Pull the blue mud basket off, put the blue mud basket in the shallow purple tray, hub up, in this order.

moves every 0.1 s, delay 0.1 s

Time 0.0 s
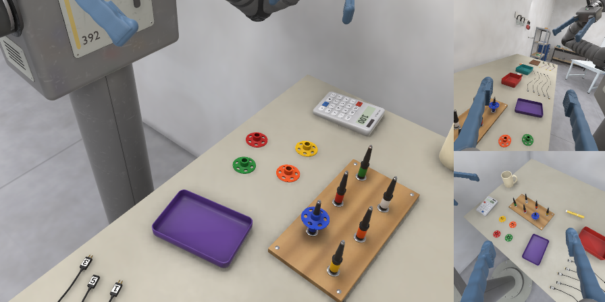C544 R471561373568573502508494401124e400563310 L535589433457507410410496542124e520638540

hold
R507506499
R517515498500502500500
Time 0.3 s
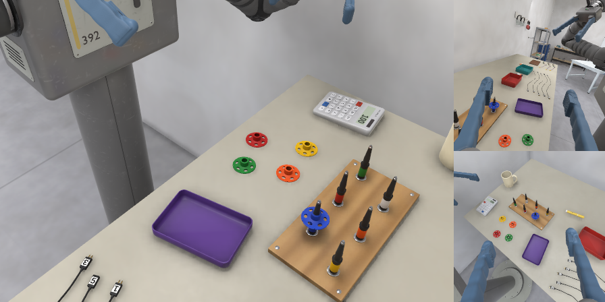C544 R471561373568573502508494401124e400563310 L535589433457507410410496542124e520638540

R530527497501503501500
R540537496501505501500
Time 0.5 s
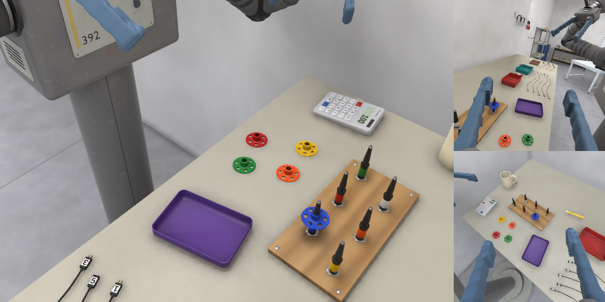C544 R475565373568573501507495400124e402565310 L535589433457507410410496542124e520638540

R547543495501506501500
R550546494501507501487
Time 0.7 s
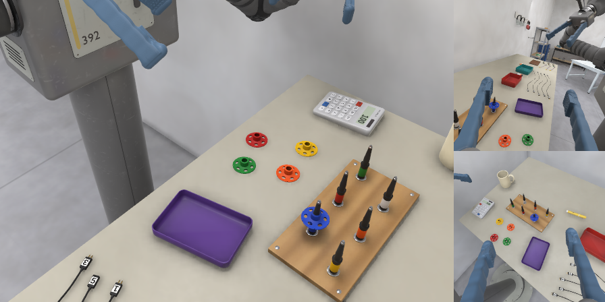C544 R482571372567574499504496400124e406568310 L535589433457507410410496542124e520638540

R552547494501507501500
R552547494501508501487
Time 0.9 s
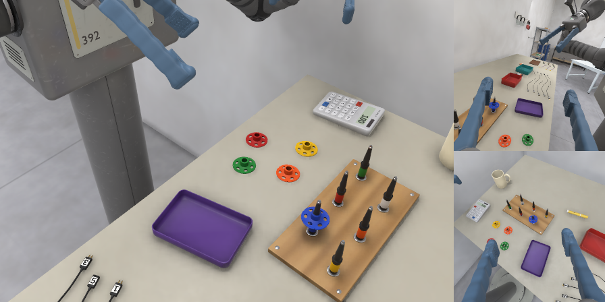C544 R491578371566575497500496400111e410572311 L535589433457507410410496542124e520638540

R552548494501508501500e532527507
R552548494501508501486e533528508
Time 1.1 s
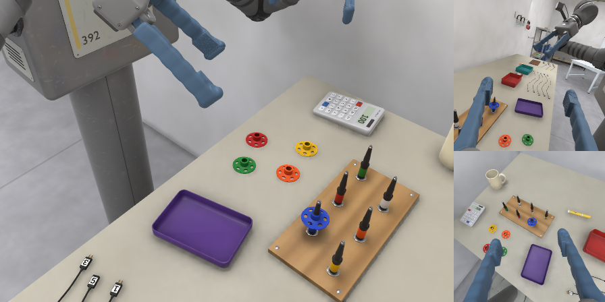C544 R499586370565575495496497400098e415575312 L535589433457507410410496542124e520638540

R551548495502508501500e531526509
R551549495502509501486e527516509
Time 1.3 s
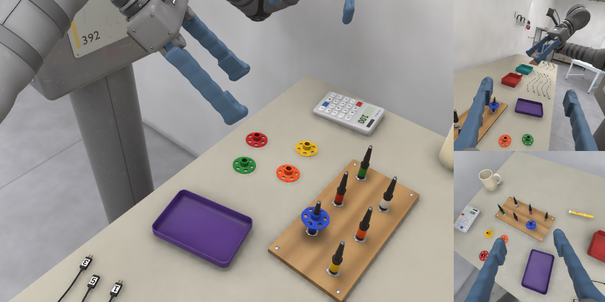C544 R507593369564576493492498400084e420580313 L535589433457507410410496542124e520638540

R550550495501509501500e524509508
R549551494501508501492e523504508
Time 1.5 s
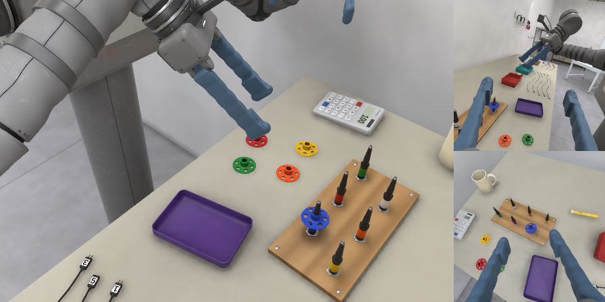C544 R515601369563577491487499401071e424581315 L535589433457507410410496542124e520638540

R548552494501507501500e522503509
R546553494501507500500e523504510
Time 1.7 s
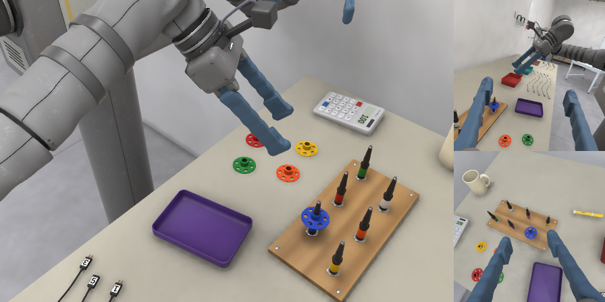C544 R523609368562578489483499401063e428582316 L535589433457507410410496542124e520638540

R543554494501506500500e522504510
R540553495e521512511
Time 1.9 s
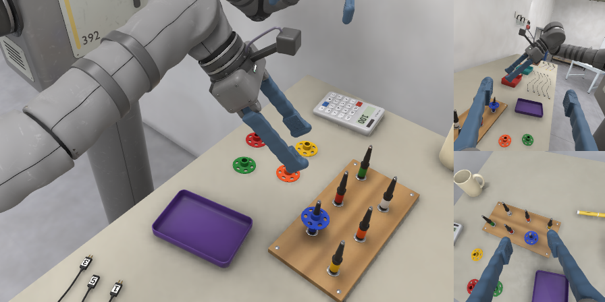C544 R530618367561578487479500402063e432582318 L535589433457507410410496542124e520638540

R533548496e517514510
R526541497500501500500e513511508
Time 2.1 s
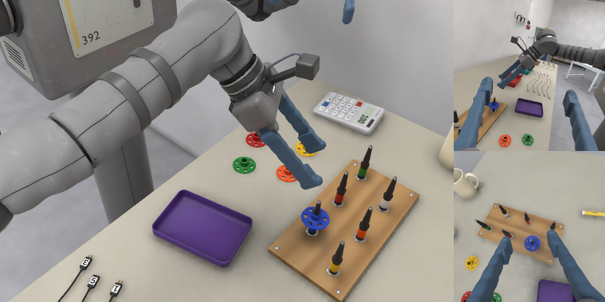C544 R536626367561578486478500402063e435584320 L535589433457507410410496542124e520638540

R517529498e509505505
R510517498e505501503
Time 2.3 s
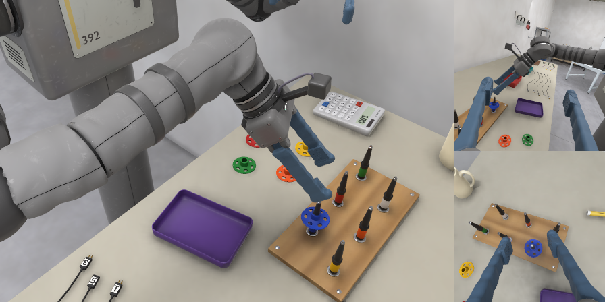C544 R539631366561578486477500403063e437586321 L535589433457507410410496542124e520638540

hold
hold
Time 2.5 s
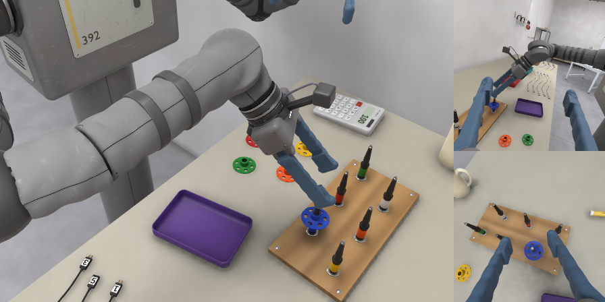C544 R540633366561578486477500403063e437585321 L535589433457507410410496542124e520638540

hold
hold
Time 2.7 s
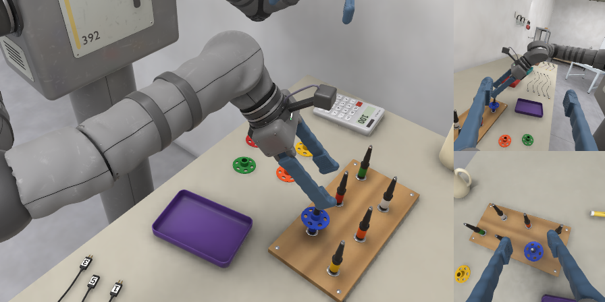C544 R540633366561578486477500403063e437585321 L535589433457507410410496542124e520638540

R500512500
R501524499500501499500
R501539499
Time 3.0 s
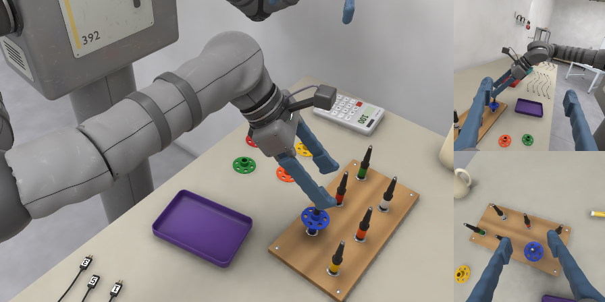C544 R540635366561578486477500403063e437587321 L535589433457507410410496542124e520638540

R502547499
R501547500
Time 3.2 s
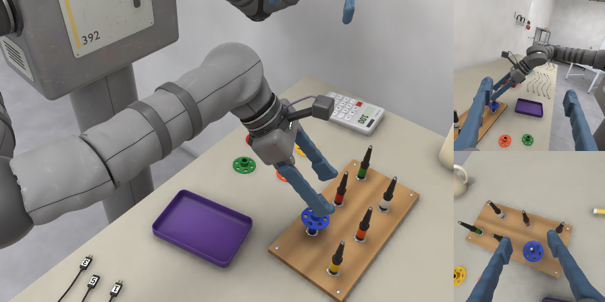C544 R540641366561578485477500403063e437592322 L535589433457507410410496542124e520638540

R501541500
R500529500
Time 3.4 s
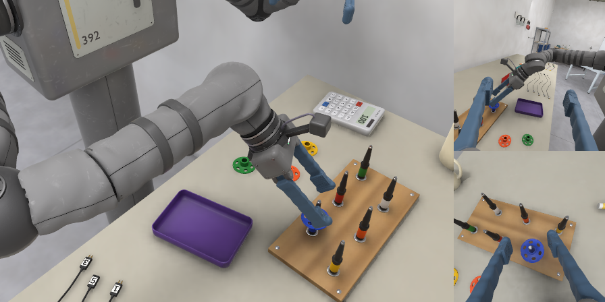C544 R541648366561578485476500403063e436596322 L535589433457507410410496542124e520638540

R500518500
R500509500
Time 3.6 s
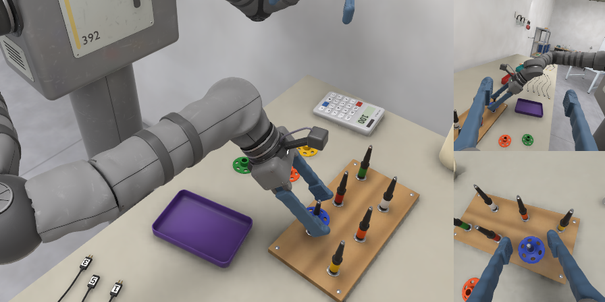C544 R541653366561578485477500403063e436599323 L535589433457507410410496542124e520638540

hold
hold
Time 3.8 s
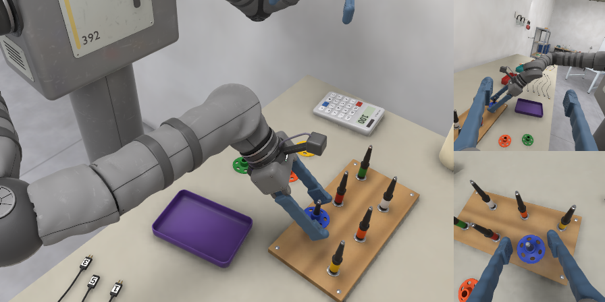C544 R541654366561578485476500403063e436599323 L535589433457507410410496542124e520638540

R500500500501500500460
R500500500501500500460
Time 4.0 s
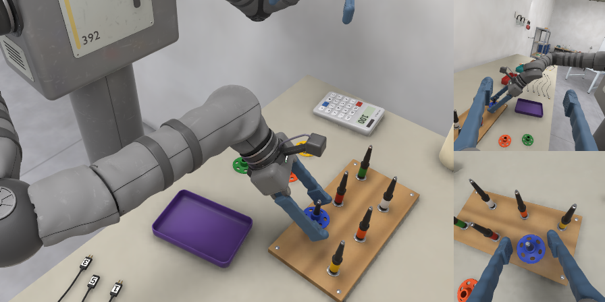C544 R541655366561578485476500403063e436600323 L535589433457507410410496542124e520638540

R500500499500500500460
hold
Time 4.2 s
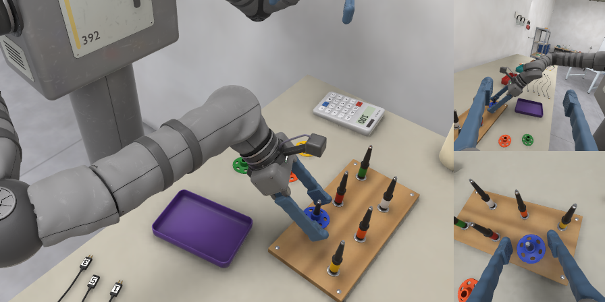C544 R541655366561578486476501403063e436600323 L535589433457507410410496542124e520638540

hold
R500500500500500500460
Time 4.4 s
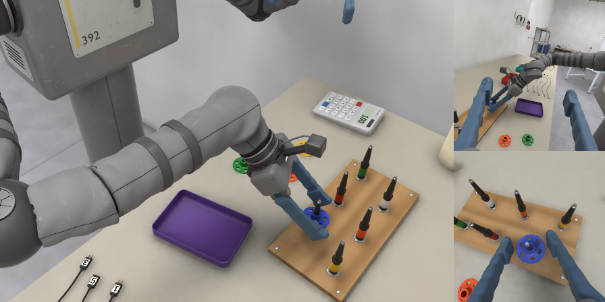C544 R541655366561578485476500403048e436600323 L535589433457507410410496542124e520638540

R500499501500500500490
R500497501500500500490
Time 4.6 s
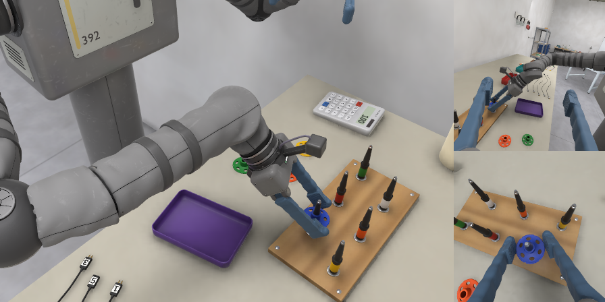C544 R541655366561578485476500403047e436600323 L535589433457507410410496542124e520638540

R500493501500500500490
R500488501
R500481501
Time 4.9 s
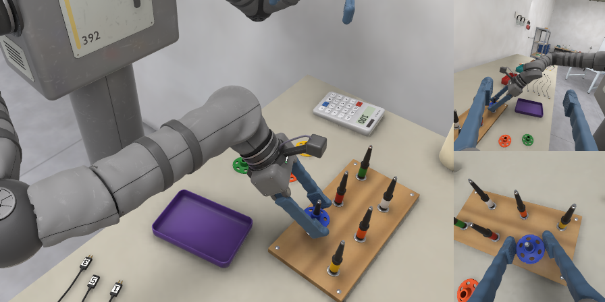C544 R541655366561578485476500403047e436599323 L535589433457507410410496542124e520638540

R500472501
R500462501
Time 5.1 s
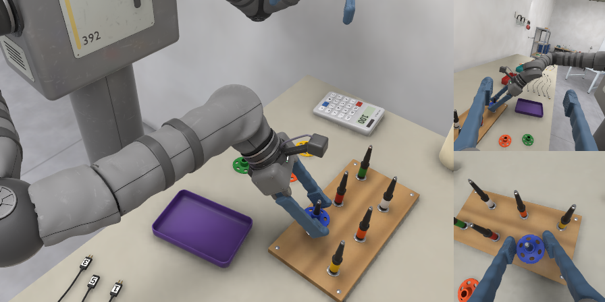C544 R541653366560578485476500403048e436598323 L535589433457507410410496542124e520638540

R500456501
R498463500500500501463
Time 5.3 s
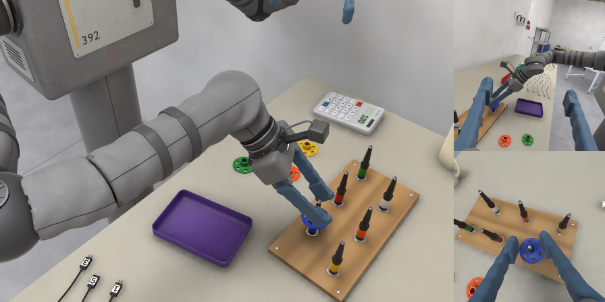C544 R541645366562577485477500403037e436594322 L535589433457507410410496542124e520638540

R498472499
hold
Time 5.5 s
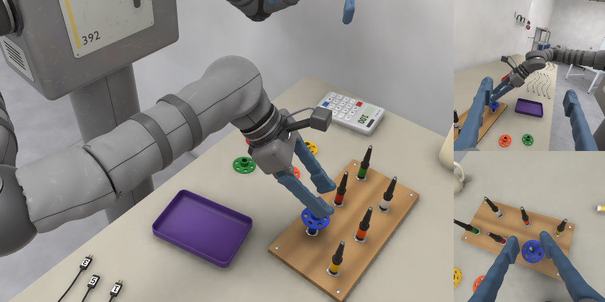C544 R540639366561577485477500403035e437590321 L535589433457507410410496542124e520638540

hold
hold
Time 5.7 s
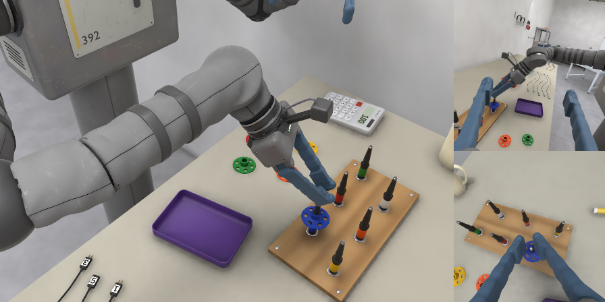C544 R540638366561578485477500403000e437589321 L535589433457507410410496542124e520638540

hold
R500500500500500500540
R500500500500500500540
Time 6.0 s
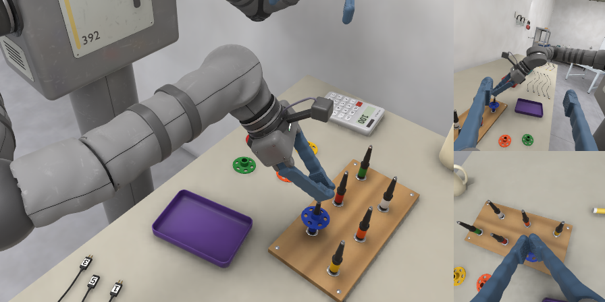C544 R540638366561578485476500403000e437589321 L535589433457507410410496542124e520638540

R500500500500500500540
R500500500500500500540
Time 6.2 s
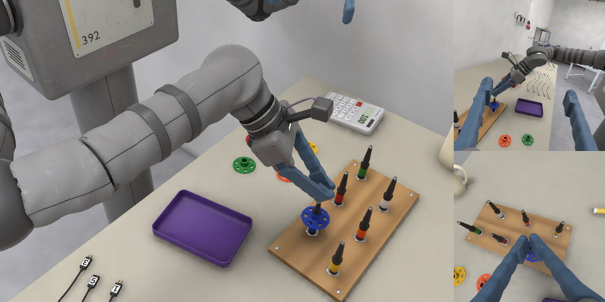C544 R540638366561578485476500403023e437589321 L535589433457507410410496542124e520638540

R500500500500500500540
hold
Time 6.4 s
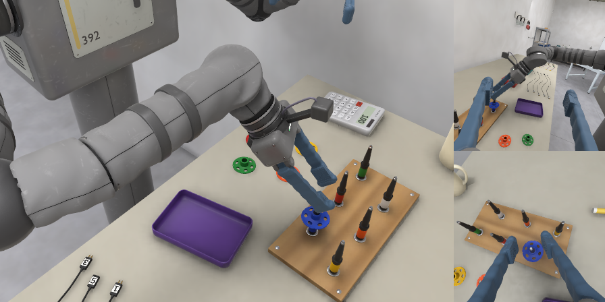C544 R540638366561578485476500403057e437589321 L535589433457507410410496542124e520638540

hold
hold
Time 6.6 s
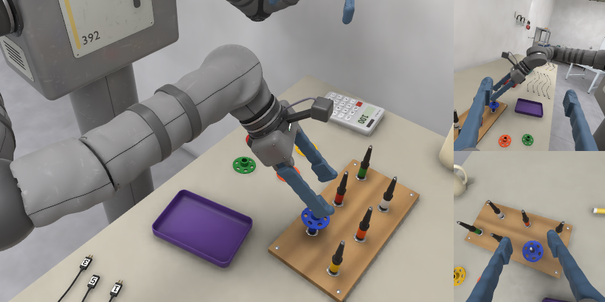C544 R540638366561578485476500403063e437589321 L535589433457507410410496542124e520638540

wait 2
R500510500
R501519500
R501531500
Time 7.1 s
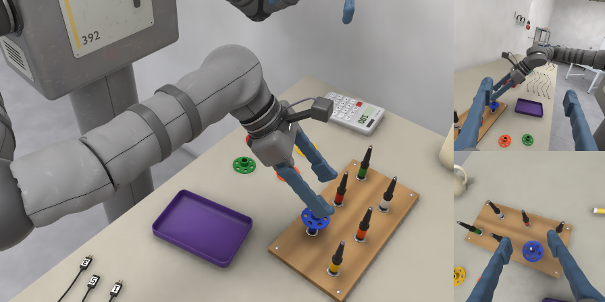C544 R540639366561578485477500403063e437591321 L535589433457507410410496542124e520638540

R501537500
R500537500
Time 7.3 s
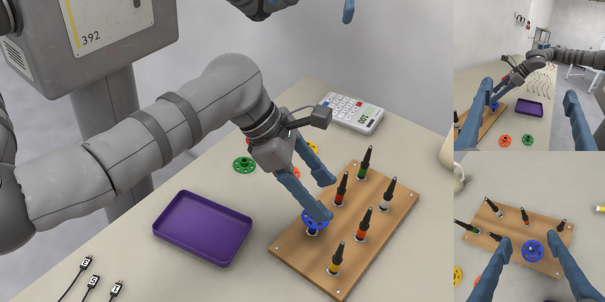C544 R540644366561578485476500403063e437594322 L535589433457507410410496542124e520638540

R500532500
R500523500
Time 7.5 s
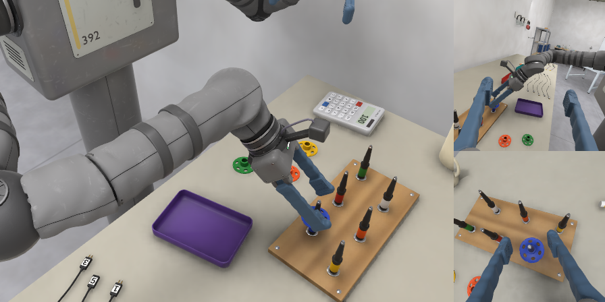C544 R541650366561578485476500403063e436598323 L535589433457507410410496542124e520638540

R500514500
hold
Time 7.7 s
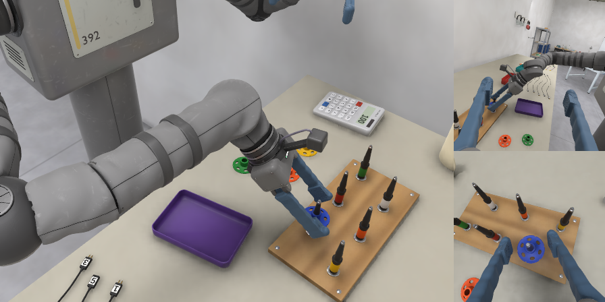C544 R541654366561578485477500403063e436600323 L535589433457507410410496542124e520638540

R500503500
hold
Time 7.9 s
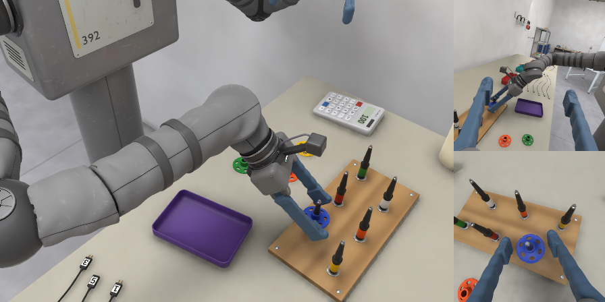C544 R541655366561578485477500403063e436600323 L535589433457507410410496542124e520638540

R500501500500500500460
R500500500500500500460
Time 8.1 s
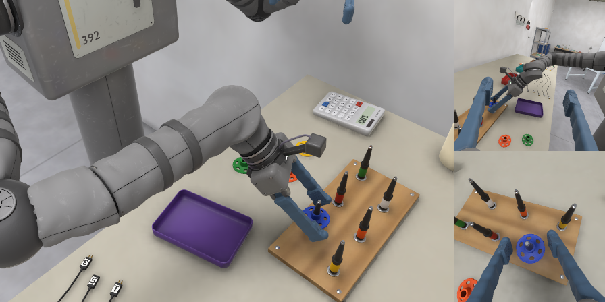C544 R541655366561578485477500403063e436600323 L535589433457507410410496542124e520638540

R500500500500500500460
hold
hold
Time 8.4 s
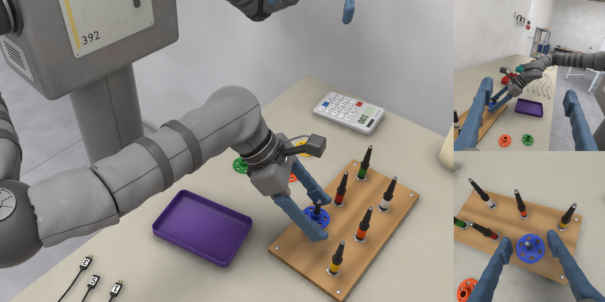C544 R541655366561578485477500403059e436600323 L535589433457507410410496542124e520638540

R500500500500500500460
R500499500500499500490
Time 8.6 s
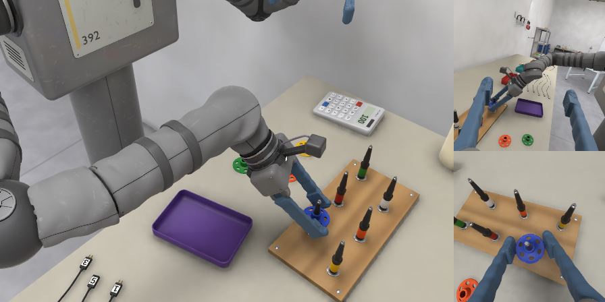C544 R541655366561578485476500403047e436600323 L535589433457507410410496542124e520638540

R500497500500499500490
R500493500500500500490
R500488500
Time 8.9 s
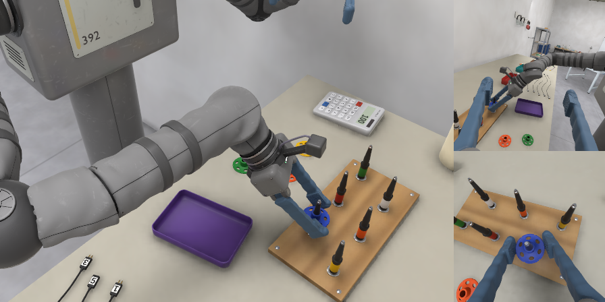C544 R541655366561578485477500403047e436600323 L535589433457507410410496542124e520638540

R500481501
R500472501500500499500
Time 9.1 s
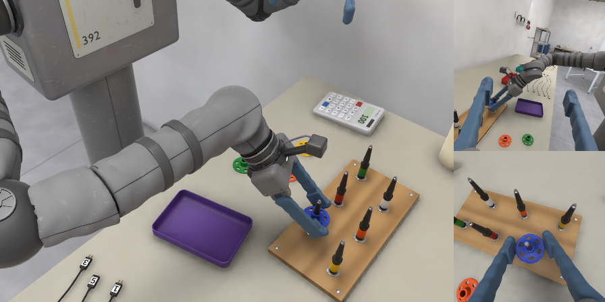C544 R541655366560579485477500403047e436599323 L535589433457507410410496542124e520638540

R500463500
R500456500500499499490
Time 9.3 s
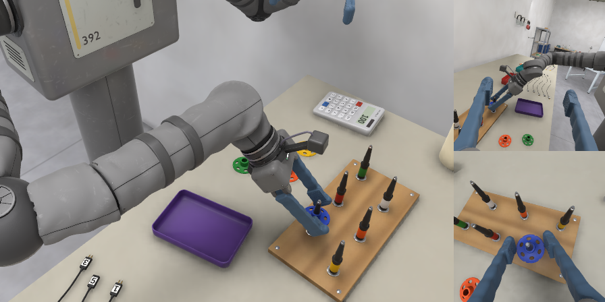C544 R541648366562577485477500403037e436596322 L535589433457507410410496542124e520638540

R496461500500500501463
R494468500
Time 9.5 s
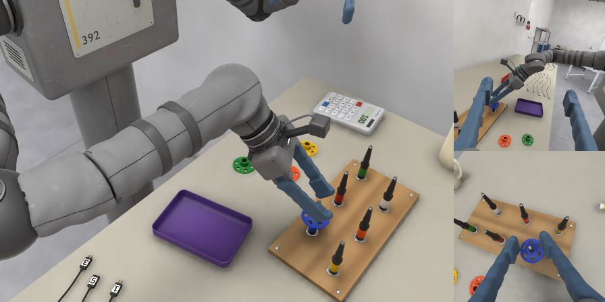C544 R540642366561578486477500403037e436592322 L535589433457507410410496542124e520638540

R494479501
hold
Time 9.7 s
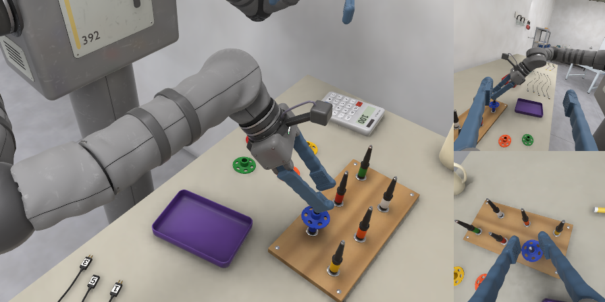C544 R539638366561578485477500403007e436589321 L535589433457507410410496542124e520638540

R499497500
hold
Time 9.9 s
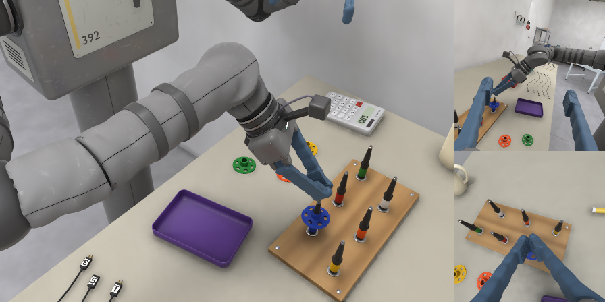C544 R539637366561578485477500403000e436589321 L535589433457507410410496542124e520638540

R500500500500500500540
R500500500500500500540
R500500500500500500540
R500501500500500500540
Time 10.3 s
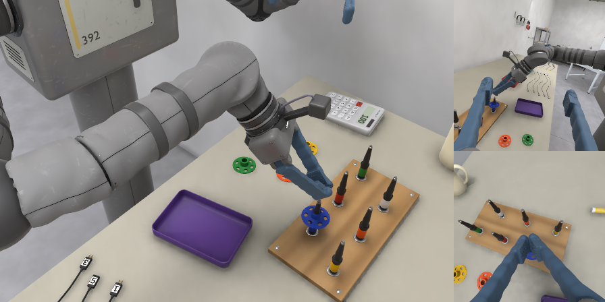C544 R539637366561578485477500403000e436589321 L535589433457507410410496542124e520638540

R500501500500500500540
R500500500500500500540
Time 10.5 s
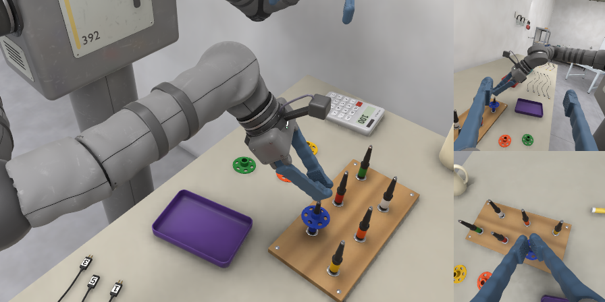C544 R539637366561578485477500403026e436589321 L535589433457507410410496542124e520638540

R500500500500500500524
hold
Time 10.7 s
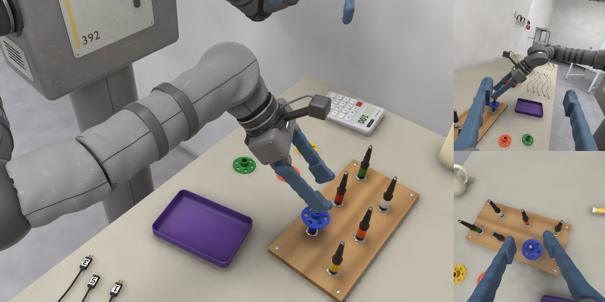C544 R539637366561578485477500403058e436589321 L535589433457507410410496542124e520638540

hold
hold
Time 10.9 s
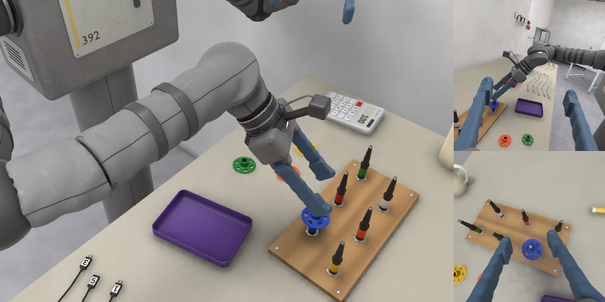C544 R539637366561578485477500403063e436589321 L535589433457507410410496542124e520638540

R500512500
R501524500
R501539501
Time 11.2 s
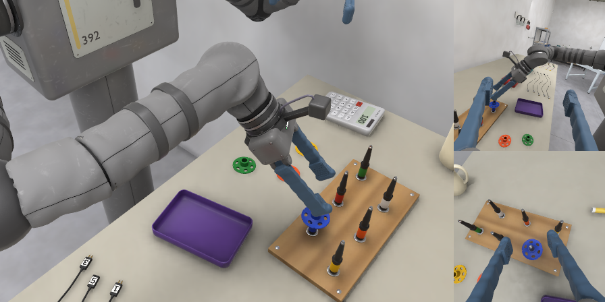C544 R539638366561578485477500403063e436591321 L535589433457507410410496542124e520638540

R502546501
R501547501
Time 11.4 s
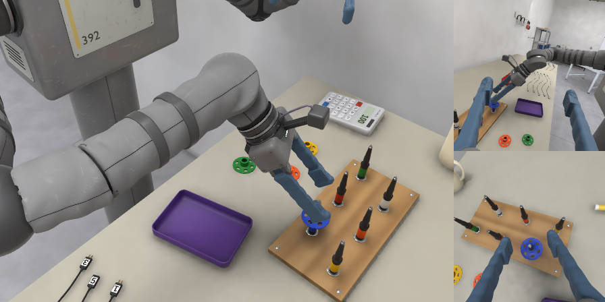C544 R539645366561578485477500403063e436595322 L535589433457507410410496542124e520638540

R501541500e498517503
R500529500e499507502
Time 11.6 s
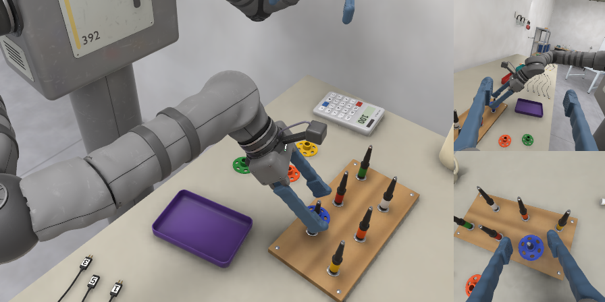C544 R540652366561578485477500403063e435599323 L535589433457507410410496542124e520638540

R500518500e500501500
Re500499500
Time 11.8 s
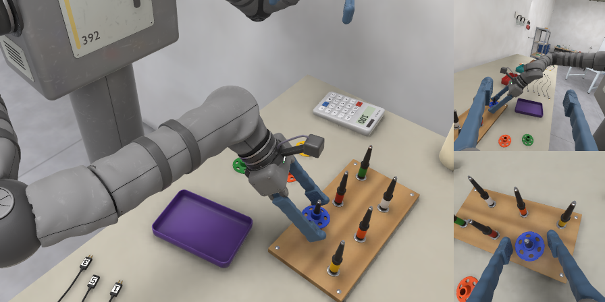C544 R540657366561578485477500403063e436599323 L535589433457507410410496542124e520638540

R500504500
hold
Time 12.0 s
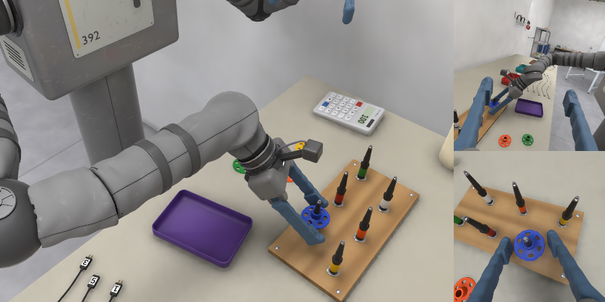C544 R540658366561578485477500403063e436599323 L535589433457507410410496542124e520638540

R499501500500500500460
R500500500500500500460
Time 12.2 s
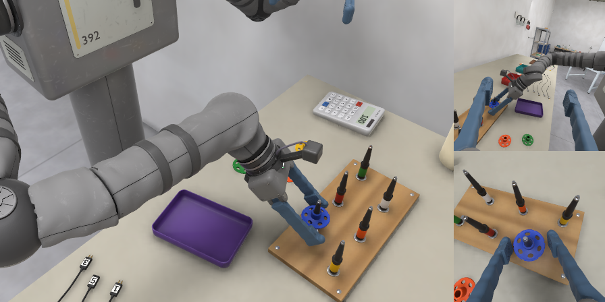C544 R540658366561578485477500403063e436599323 L535589433457507410410496542124e520638540

R500500500500500500460
R500500500
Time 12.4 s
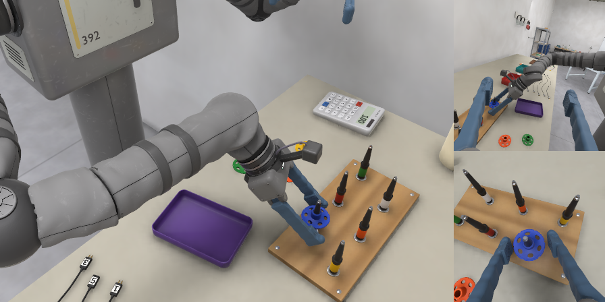C544 R540658366561578485477500403059e436599323 L535589433457507410410496542124e520638540

R500500500500500500460
R500500500500500500490
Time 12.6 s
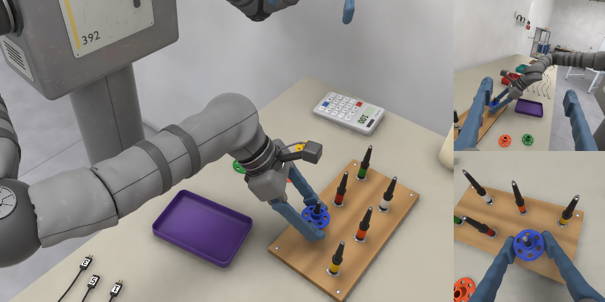C544 R540658366561578485477500403043e436599323 L535589433457507410410496542124e520638540

R500499500500500500490
R500497500500500500490
R500494500
R500489501
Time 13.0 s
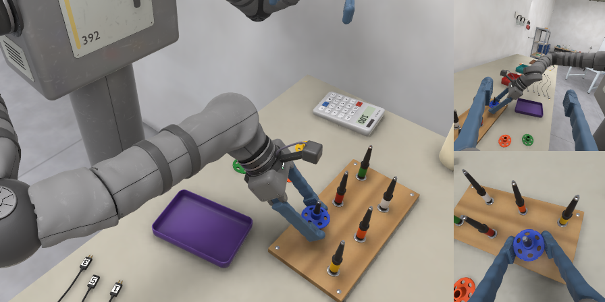C544 R540658366561578485477500403042e436599323 L535589433457507410410496542124e520638540

R500484501
R500478501
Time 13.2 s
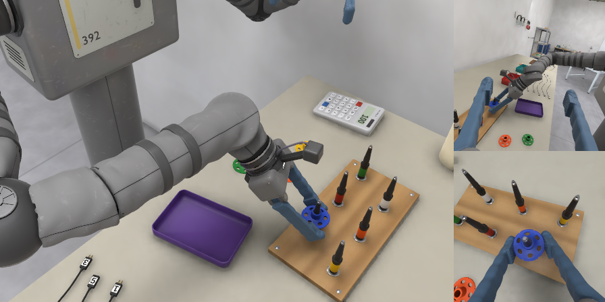C544 R540658366560579485477500403043e436599323 L535589433457507410410496542124e520638540

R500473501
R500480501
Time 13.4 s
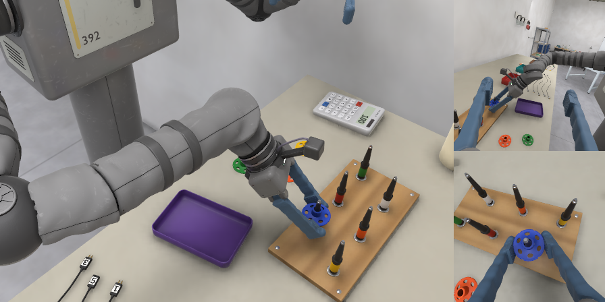C544 R540653366561578485476499403042e436596322 L534589433457507410410496542124e520638540

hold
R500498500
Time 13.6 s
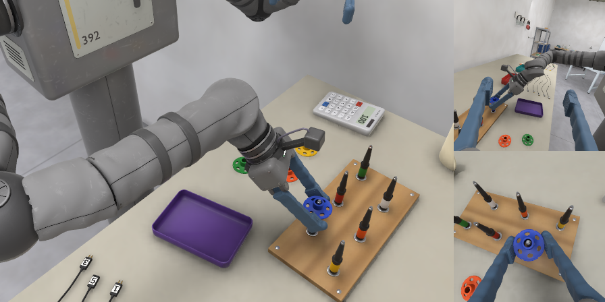C544 R540652366561578485477500403042e436595322 L535589433457507410410496542124e520638540

R500499500
hold
hold
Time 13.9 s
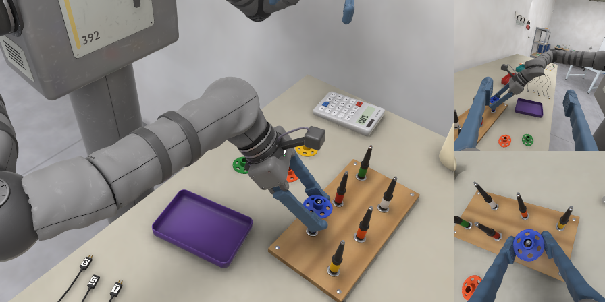C544 R540651366561578485477500403042e436595322 L535589433457507410410496542124e520638540

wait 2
R500505500
R500510500500500500517
R500512500
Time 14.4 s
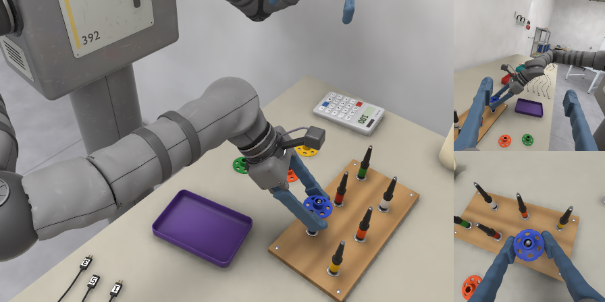C544 R540652366561578485477500403042e436596322 L535589433457507410410496542124e520638540

R500510500
R500506500
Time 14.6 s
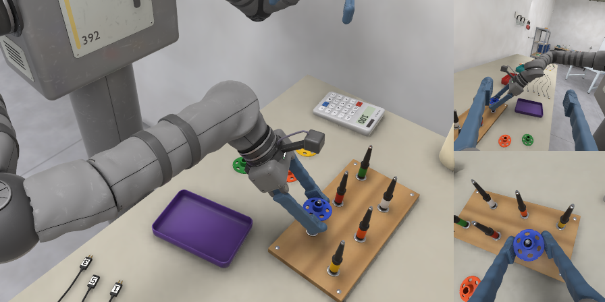C544 R540654366561578485477500403056e436597322 L535589433457507410410496542124e520638540

hold
hold
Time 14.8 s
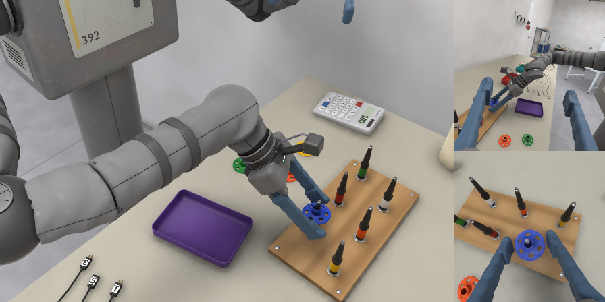C544 R540655366561578485477500403060e436597322 L535589433457507410410496542124e520638540

hold
hold
hold
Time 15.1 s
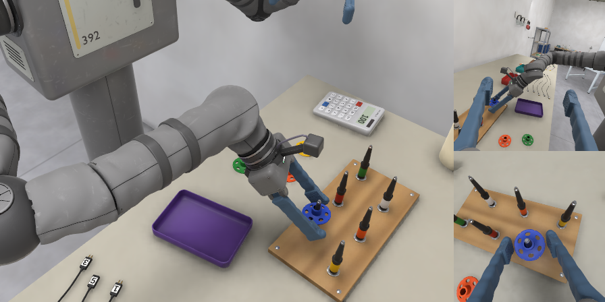C544 R540655366561578485477500403060e436597322 L535589433457507410410496542124e520638540

R501494499
R502488499
R502486499
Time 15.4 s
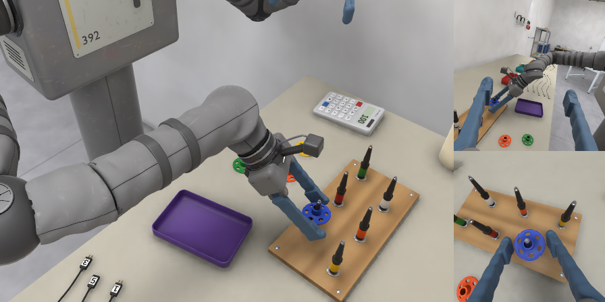C544 R540654366561578485477500403060e436597322 L535589433457507410410496542124e520638540

R501490499
hold
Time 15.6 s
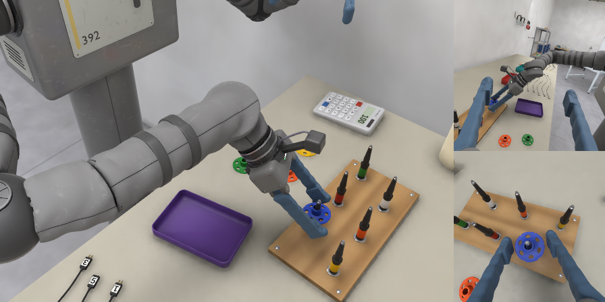C544 R540652366561578485477500403060e436595322 L535589433457507410410496542124e520638540

hold
R500499500
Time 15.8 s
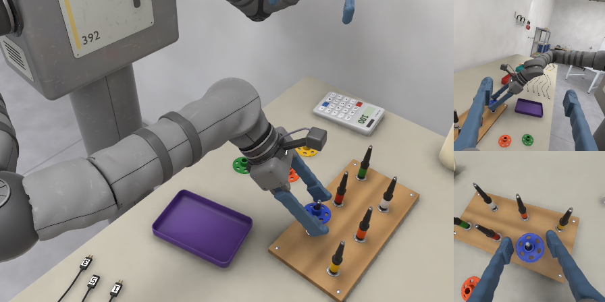C544 R540651366561578485477500403060e436595322 L535589433457507410410496542124e520638540

R500499500500499500460
R500500500500499500460
R500500500500500500460
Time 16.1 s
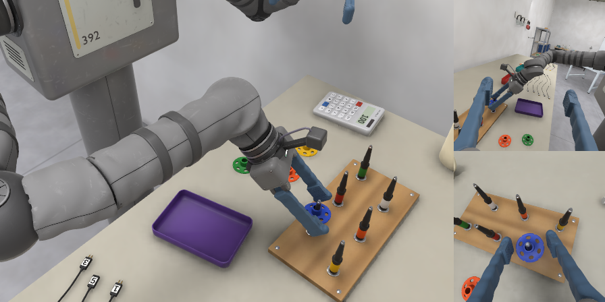C544 R540651366561578485477500403060e436595322 L535589433457507410410496542124e520638540

hold
hold
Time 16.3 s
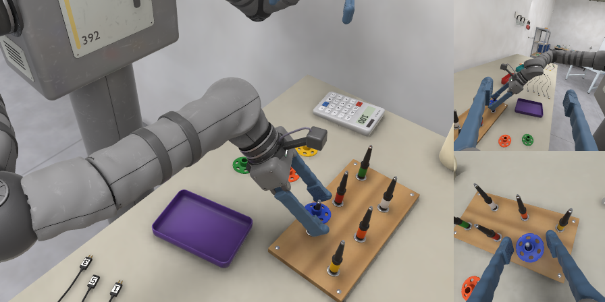C544 R540651366561578486477500403060e436595322 L535589433457507410410496542124e520638540

hold
R500500499500500500460
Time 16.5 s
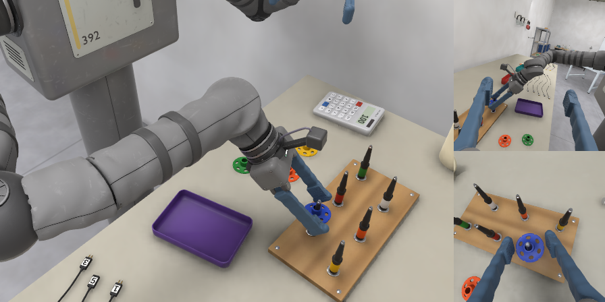C544 R540651366561578485477500403048e436595322 L535589433457507410410496542124e520638540

R500500500500500500490
R500499500500500500490
R500496500500500500490
R500491500
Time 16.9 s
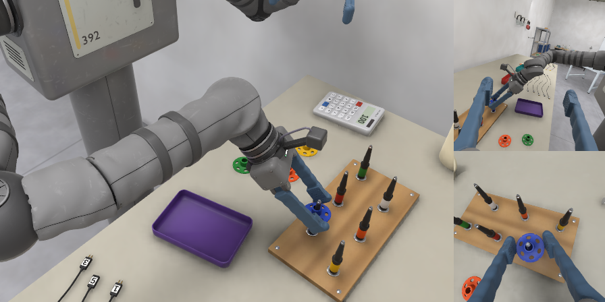C544 R540651366561578486477500403048e436595322 L535589433457507410410496542124e520638540

R500483500
R500476500
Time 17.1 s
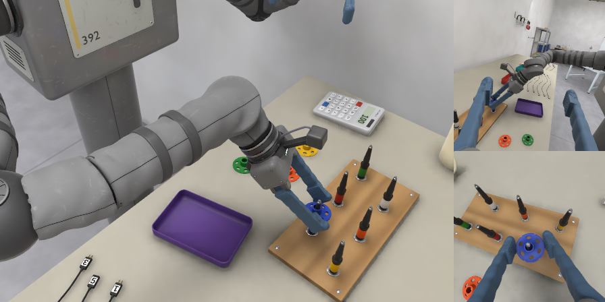C544 R540650366561578485477500403048e436594322 L535589433457507410410496542124e520638540

R500468500
R498463500
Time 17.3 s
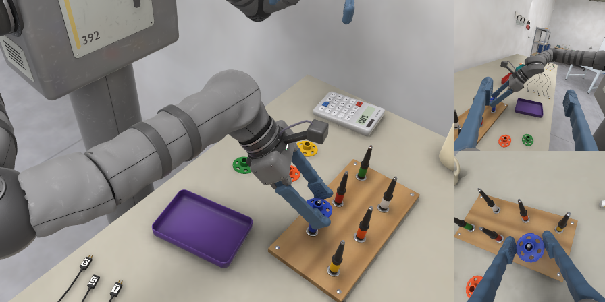C544 R540646366561578486477500403048e436591321 L535589433457507410410496542124e520638540

R488461500
R475465501500499501500
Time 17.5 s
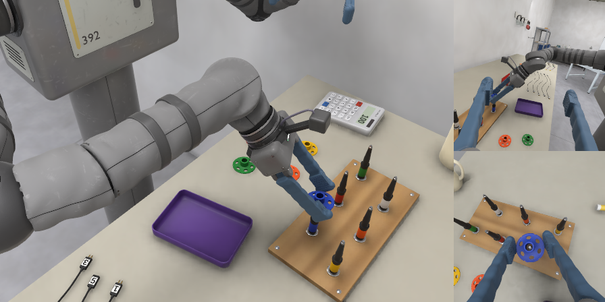C544 R540640366561578486477500403048e436587321 L535589433457507410410496542124e520638540

R458475502501498502500
R445488503501498504500e464484483
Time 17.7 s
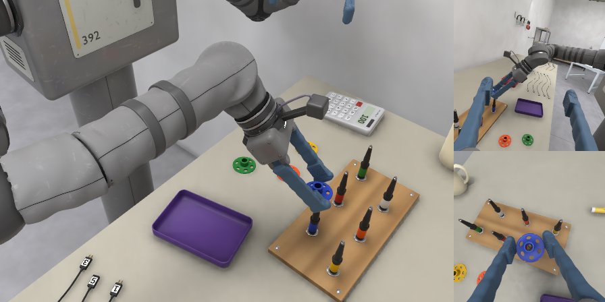C544 R536634366561578486477500403048e433584318 L535589433457507410410496542124e520638540

R436498504501497505500e459488483
R432502504501497506500
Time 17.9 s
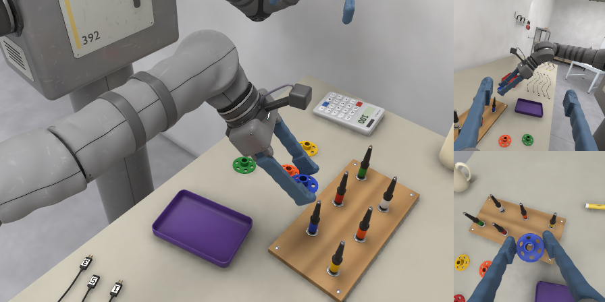C544 R527632366560579487479500402048e426582316 L535589433457507410410496542124e520638540

R431505504501497507500
R431509504502497507500
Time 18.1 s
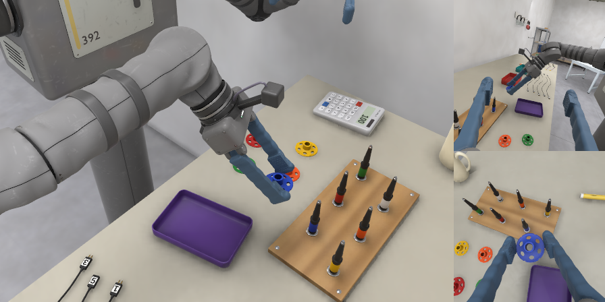C544 R516632367558580488481500402048e419581313 L535589433457507410410496542124e520638540

R435519504502497507500
R441530504501497506500
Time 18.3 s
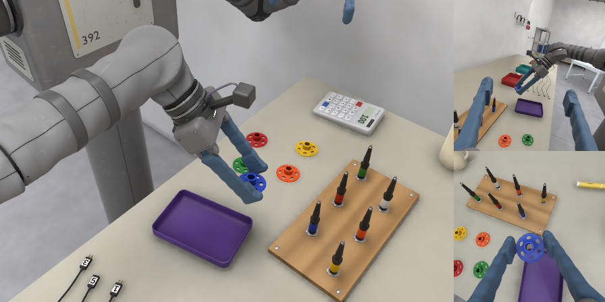C544 R506634367556582490482500402048e412581311 L535589433457507410410496542124e520638540

R454542503501497505500
R468548502
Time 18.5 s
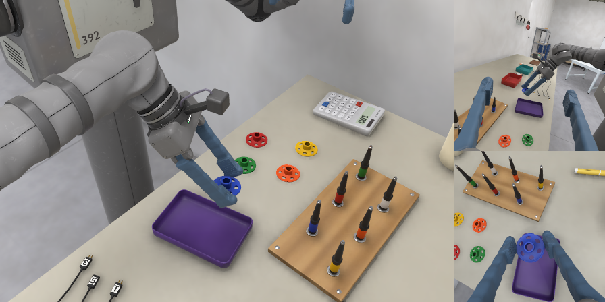C544 R496639368553584491484500401048e405584310 L535589433457507410410496542124e520638540

R481546502
R490539501
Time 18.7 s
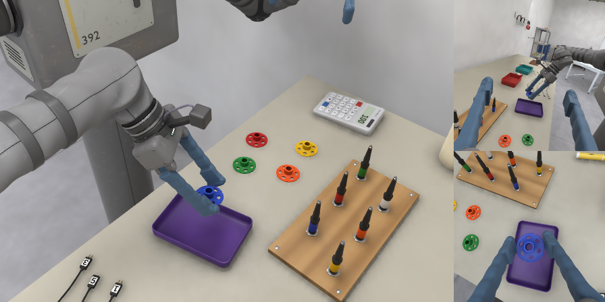C544 R492646368552585492485500401048e402589310 L535589433457507410410496542124e520638540

R495525501
hold
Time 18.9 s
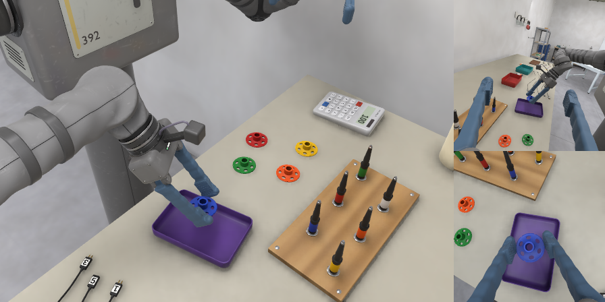C544 R490652368552585492485500401048e401592311 L535589433457507410410496542124e520638540

hold
R500502500
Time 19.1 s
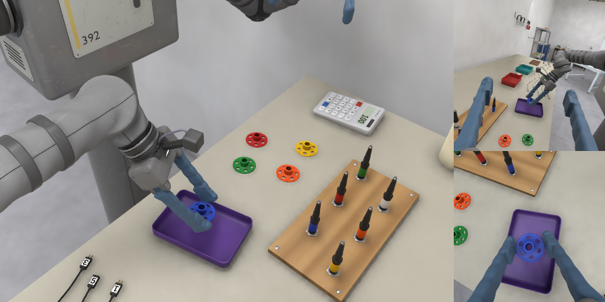C544 R490654368552585492485500401048e401593311 L535589433457507410410496542124e520638540

hold
hold
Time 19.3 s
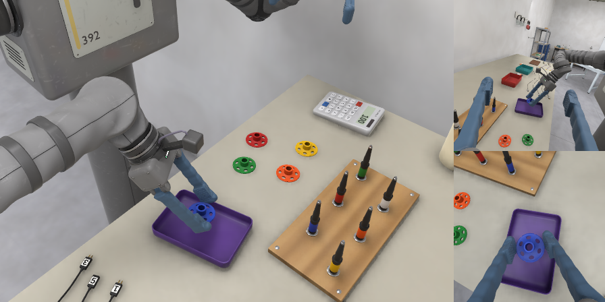C544 R490654368552585492485500401048e401593311 L535589433457507410410496542124e520638540

R501507501501500504500
R501514501501500507500e513498501
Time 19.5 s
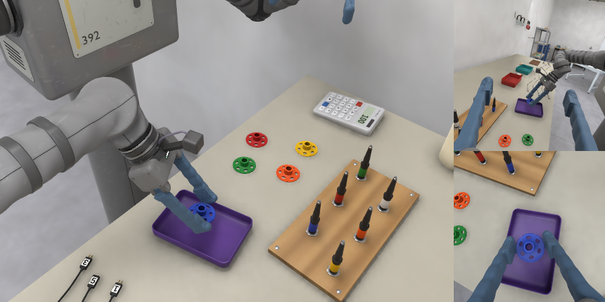C544 R490654368552585492485500401048e401593311 L535589433457507410410496542124e520638540

R501520502502500510500
R500523502502500511500
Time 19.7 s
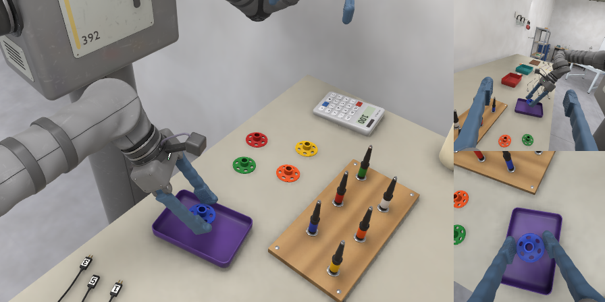C544 R490657368548587493485500401048e404593311 L535589433457507410410496542124e520638540

R500522501502500511500
R499518500501500509510
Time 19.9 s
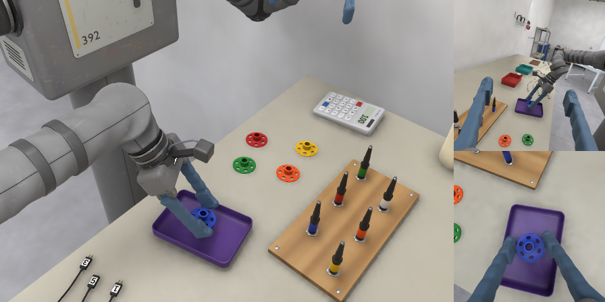C544 R490661368543590494485500401048e407593312 L535589433457507410410496542124e520638540

R499512500501500506509
R499508501
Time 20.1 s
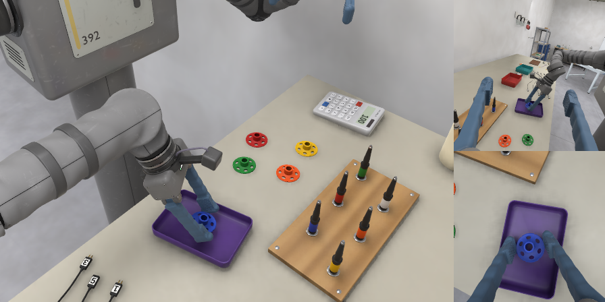C544 R490663368538592494485500401048e408593312 L535589433457507410410496542124e520638540

R500504500500500501500
hold
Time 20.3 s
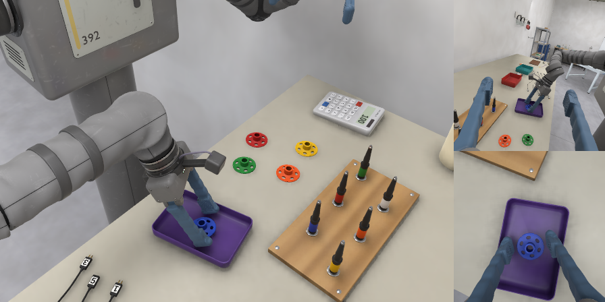C544 R490665368537593495485500401057e409594312 L535589433457507410410496542124e520638540

hold
hold
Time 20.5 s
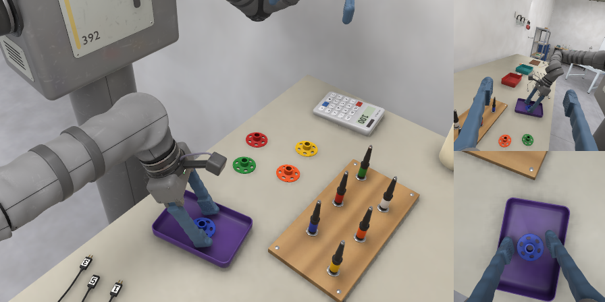C544 R490665368537593495485500401057e409594312 L535589433457507410410496542124e520638540

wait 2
R500489501
R499477501500500500519
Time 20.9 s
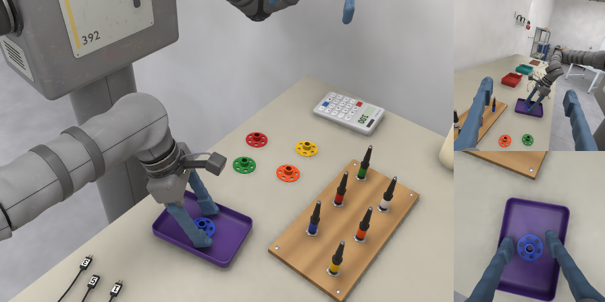C544 R490664368537593495485500401057e409594312 L535589433457507410410496542124e520638540

R496462501
R492451501500500500540
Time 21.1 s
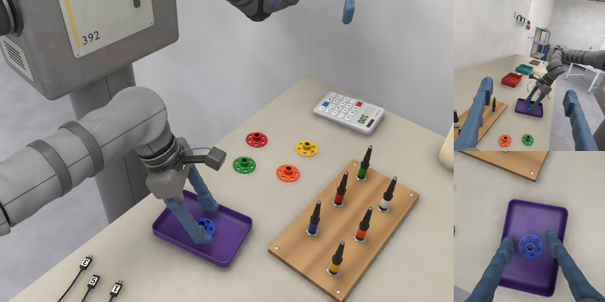C544 R490659369537593494485500401057e409591312 L535589433457507410410496542124e520638540

R486446502500500500540
R481446503500500500540
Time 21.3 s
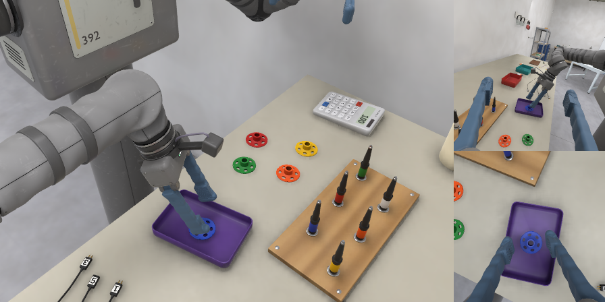C544 R488651369537593494485500401068e408586311 L535589433457507410410496542124e520638540

R479452503500500500540
R481461503500500500530
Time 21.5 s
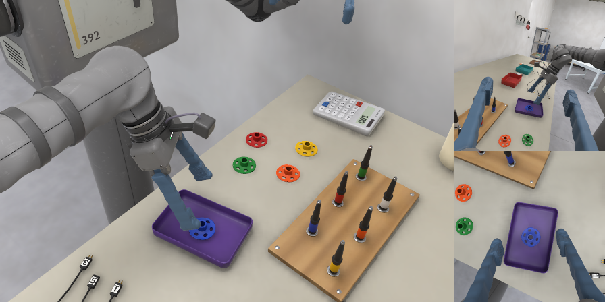C544 R485642369537593494485500401097e405581310 L535589433457507410410496542124e520638540

R487475502
hold
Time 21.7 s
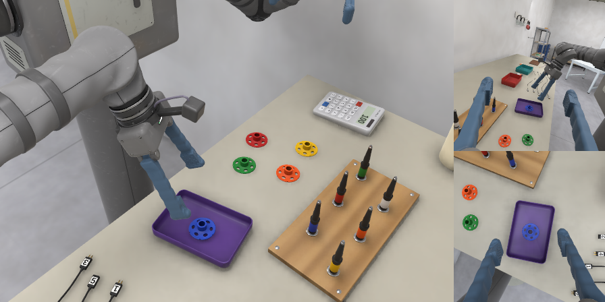C544 R482637370538592494485500401118e403578310 L535589433457507410410496542124e520638540

hold
hold
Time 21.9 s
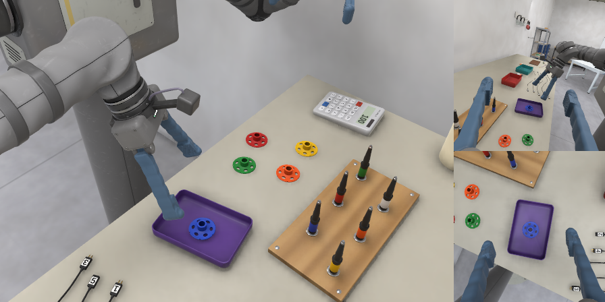C544 R481636370537593494485500401124e403577310 L535589433457507410410496542124e520638540

hold
hold
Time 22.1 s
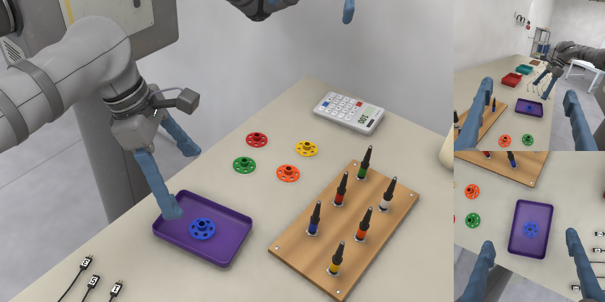C544 R481636370537593494485500401124e403577310 L535589433457507410410496542124e520638540

hold
hold
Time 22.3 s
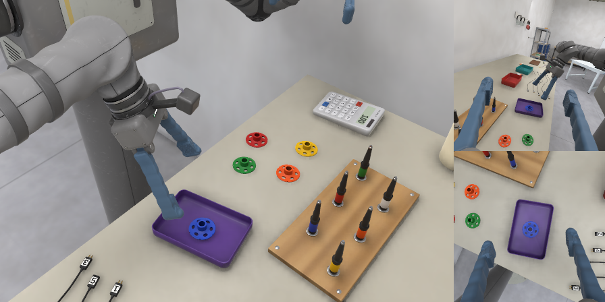C544 R481636370537593494485500401124e403577310 L535589433457507410410496542124e520638540

hold
hold
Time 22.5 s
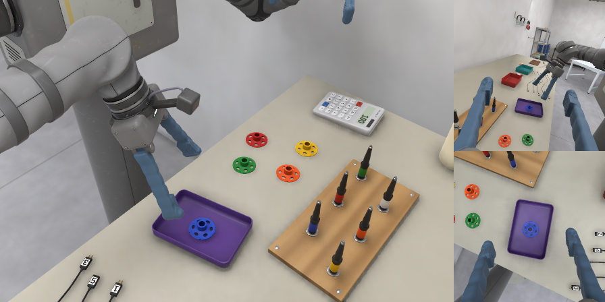C544 R481636370537593494485500401124e403577310 L535589433457507410410496542124e520638540

hold
hold
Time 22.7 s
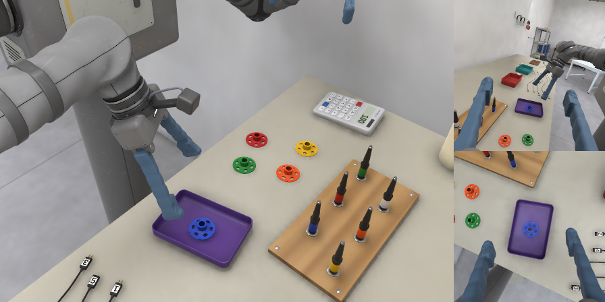C544 R481636370537593494485500401124e403577310 L535589433457507410410496542124e520638540

done
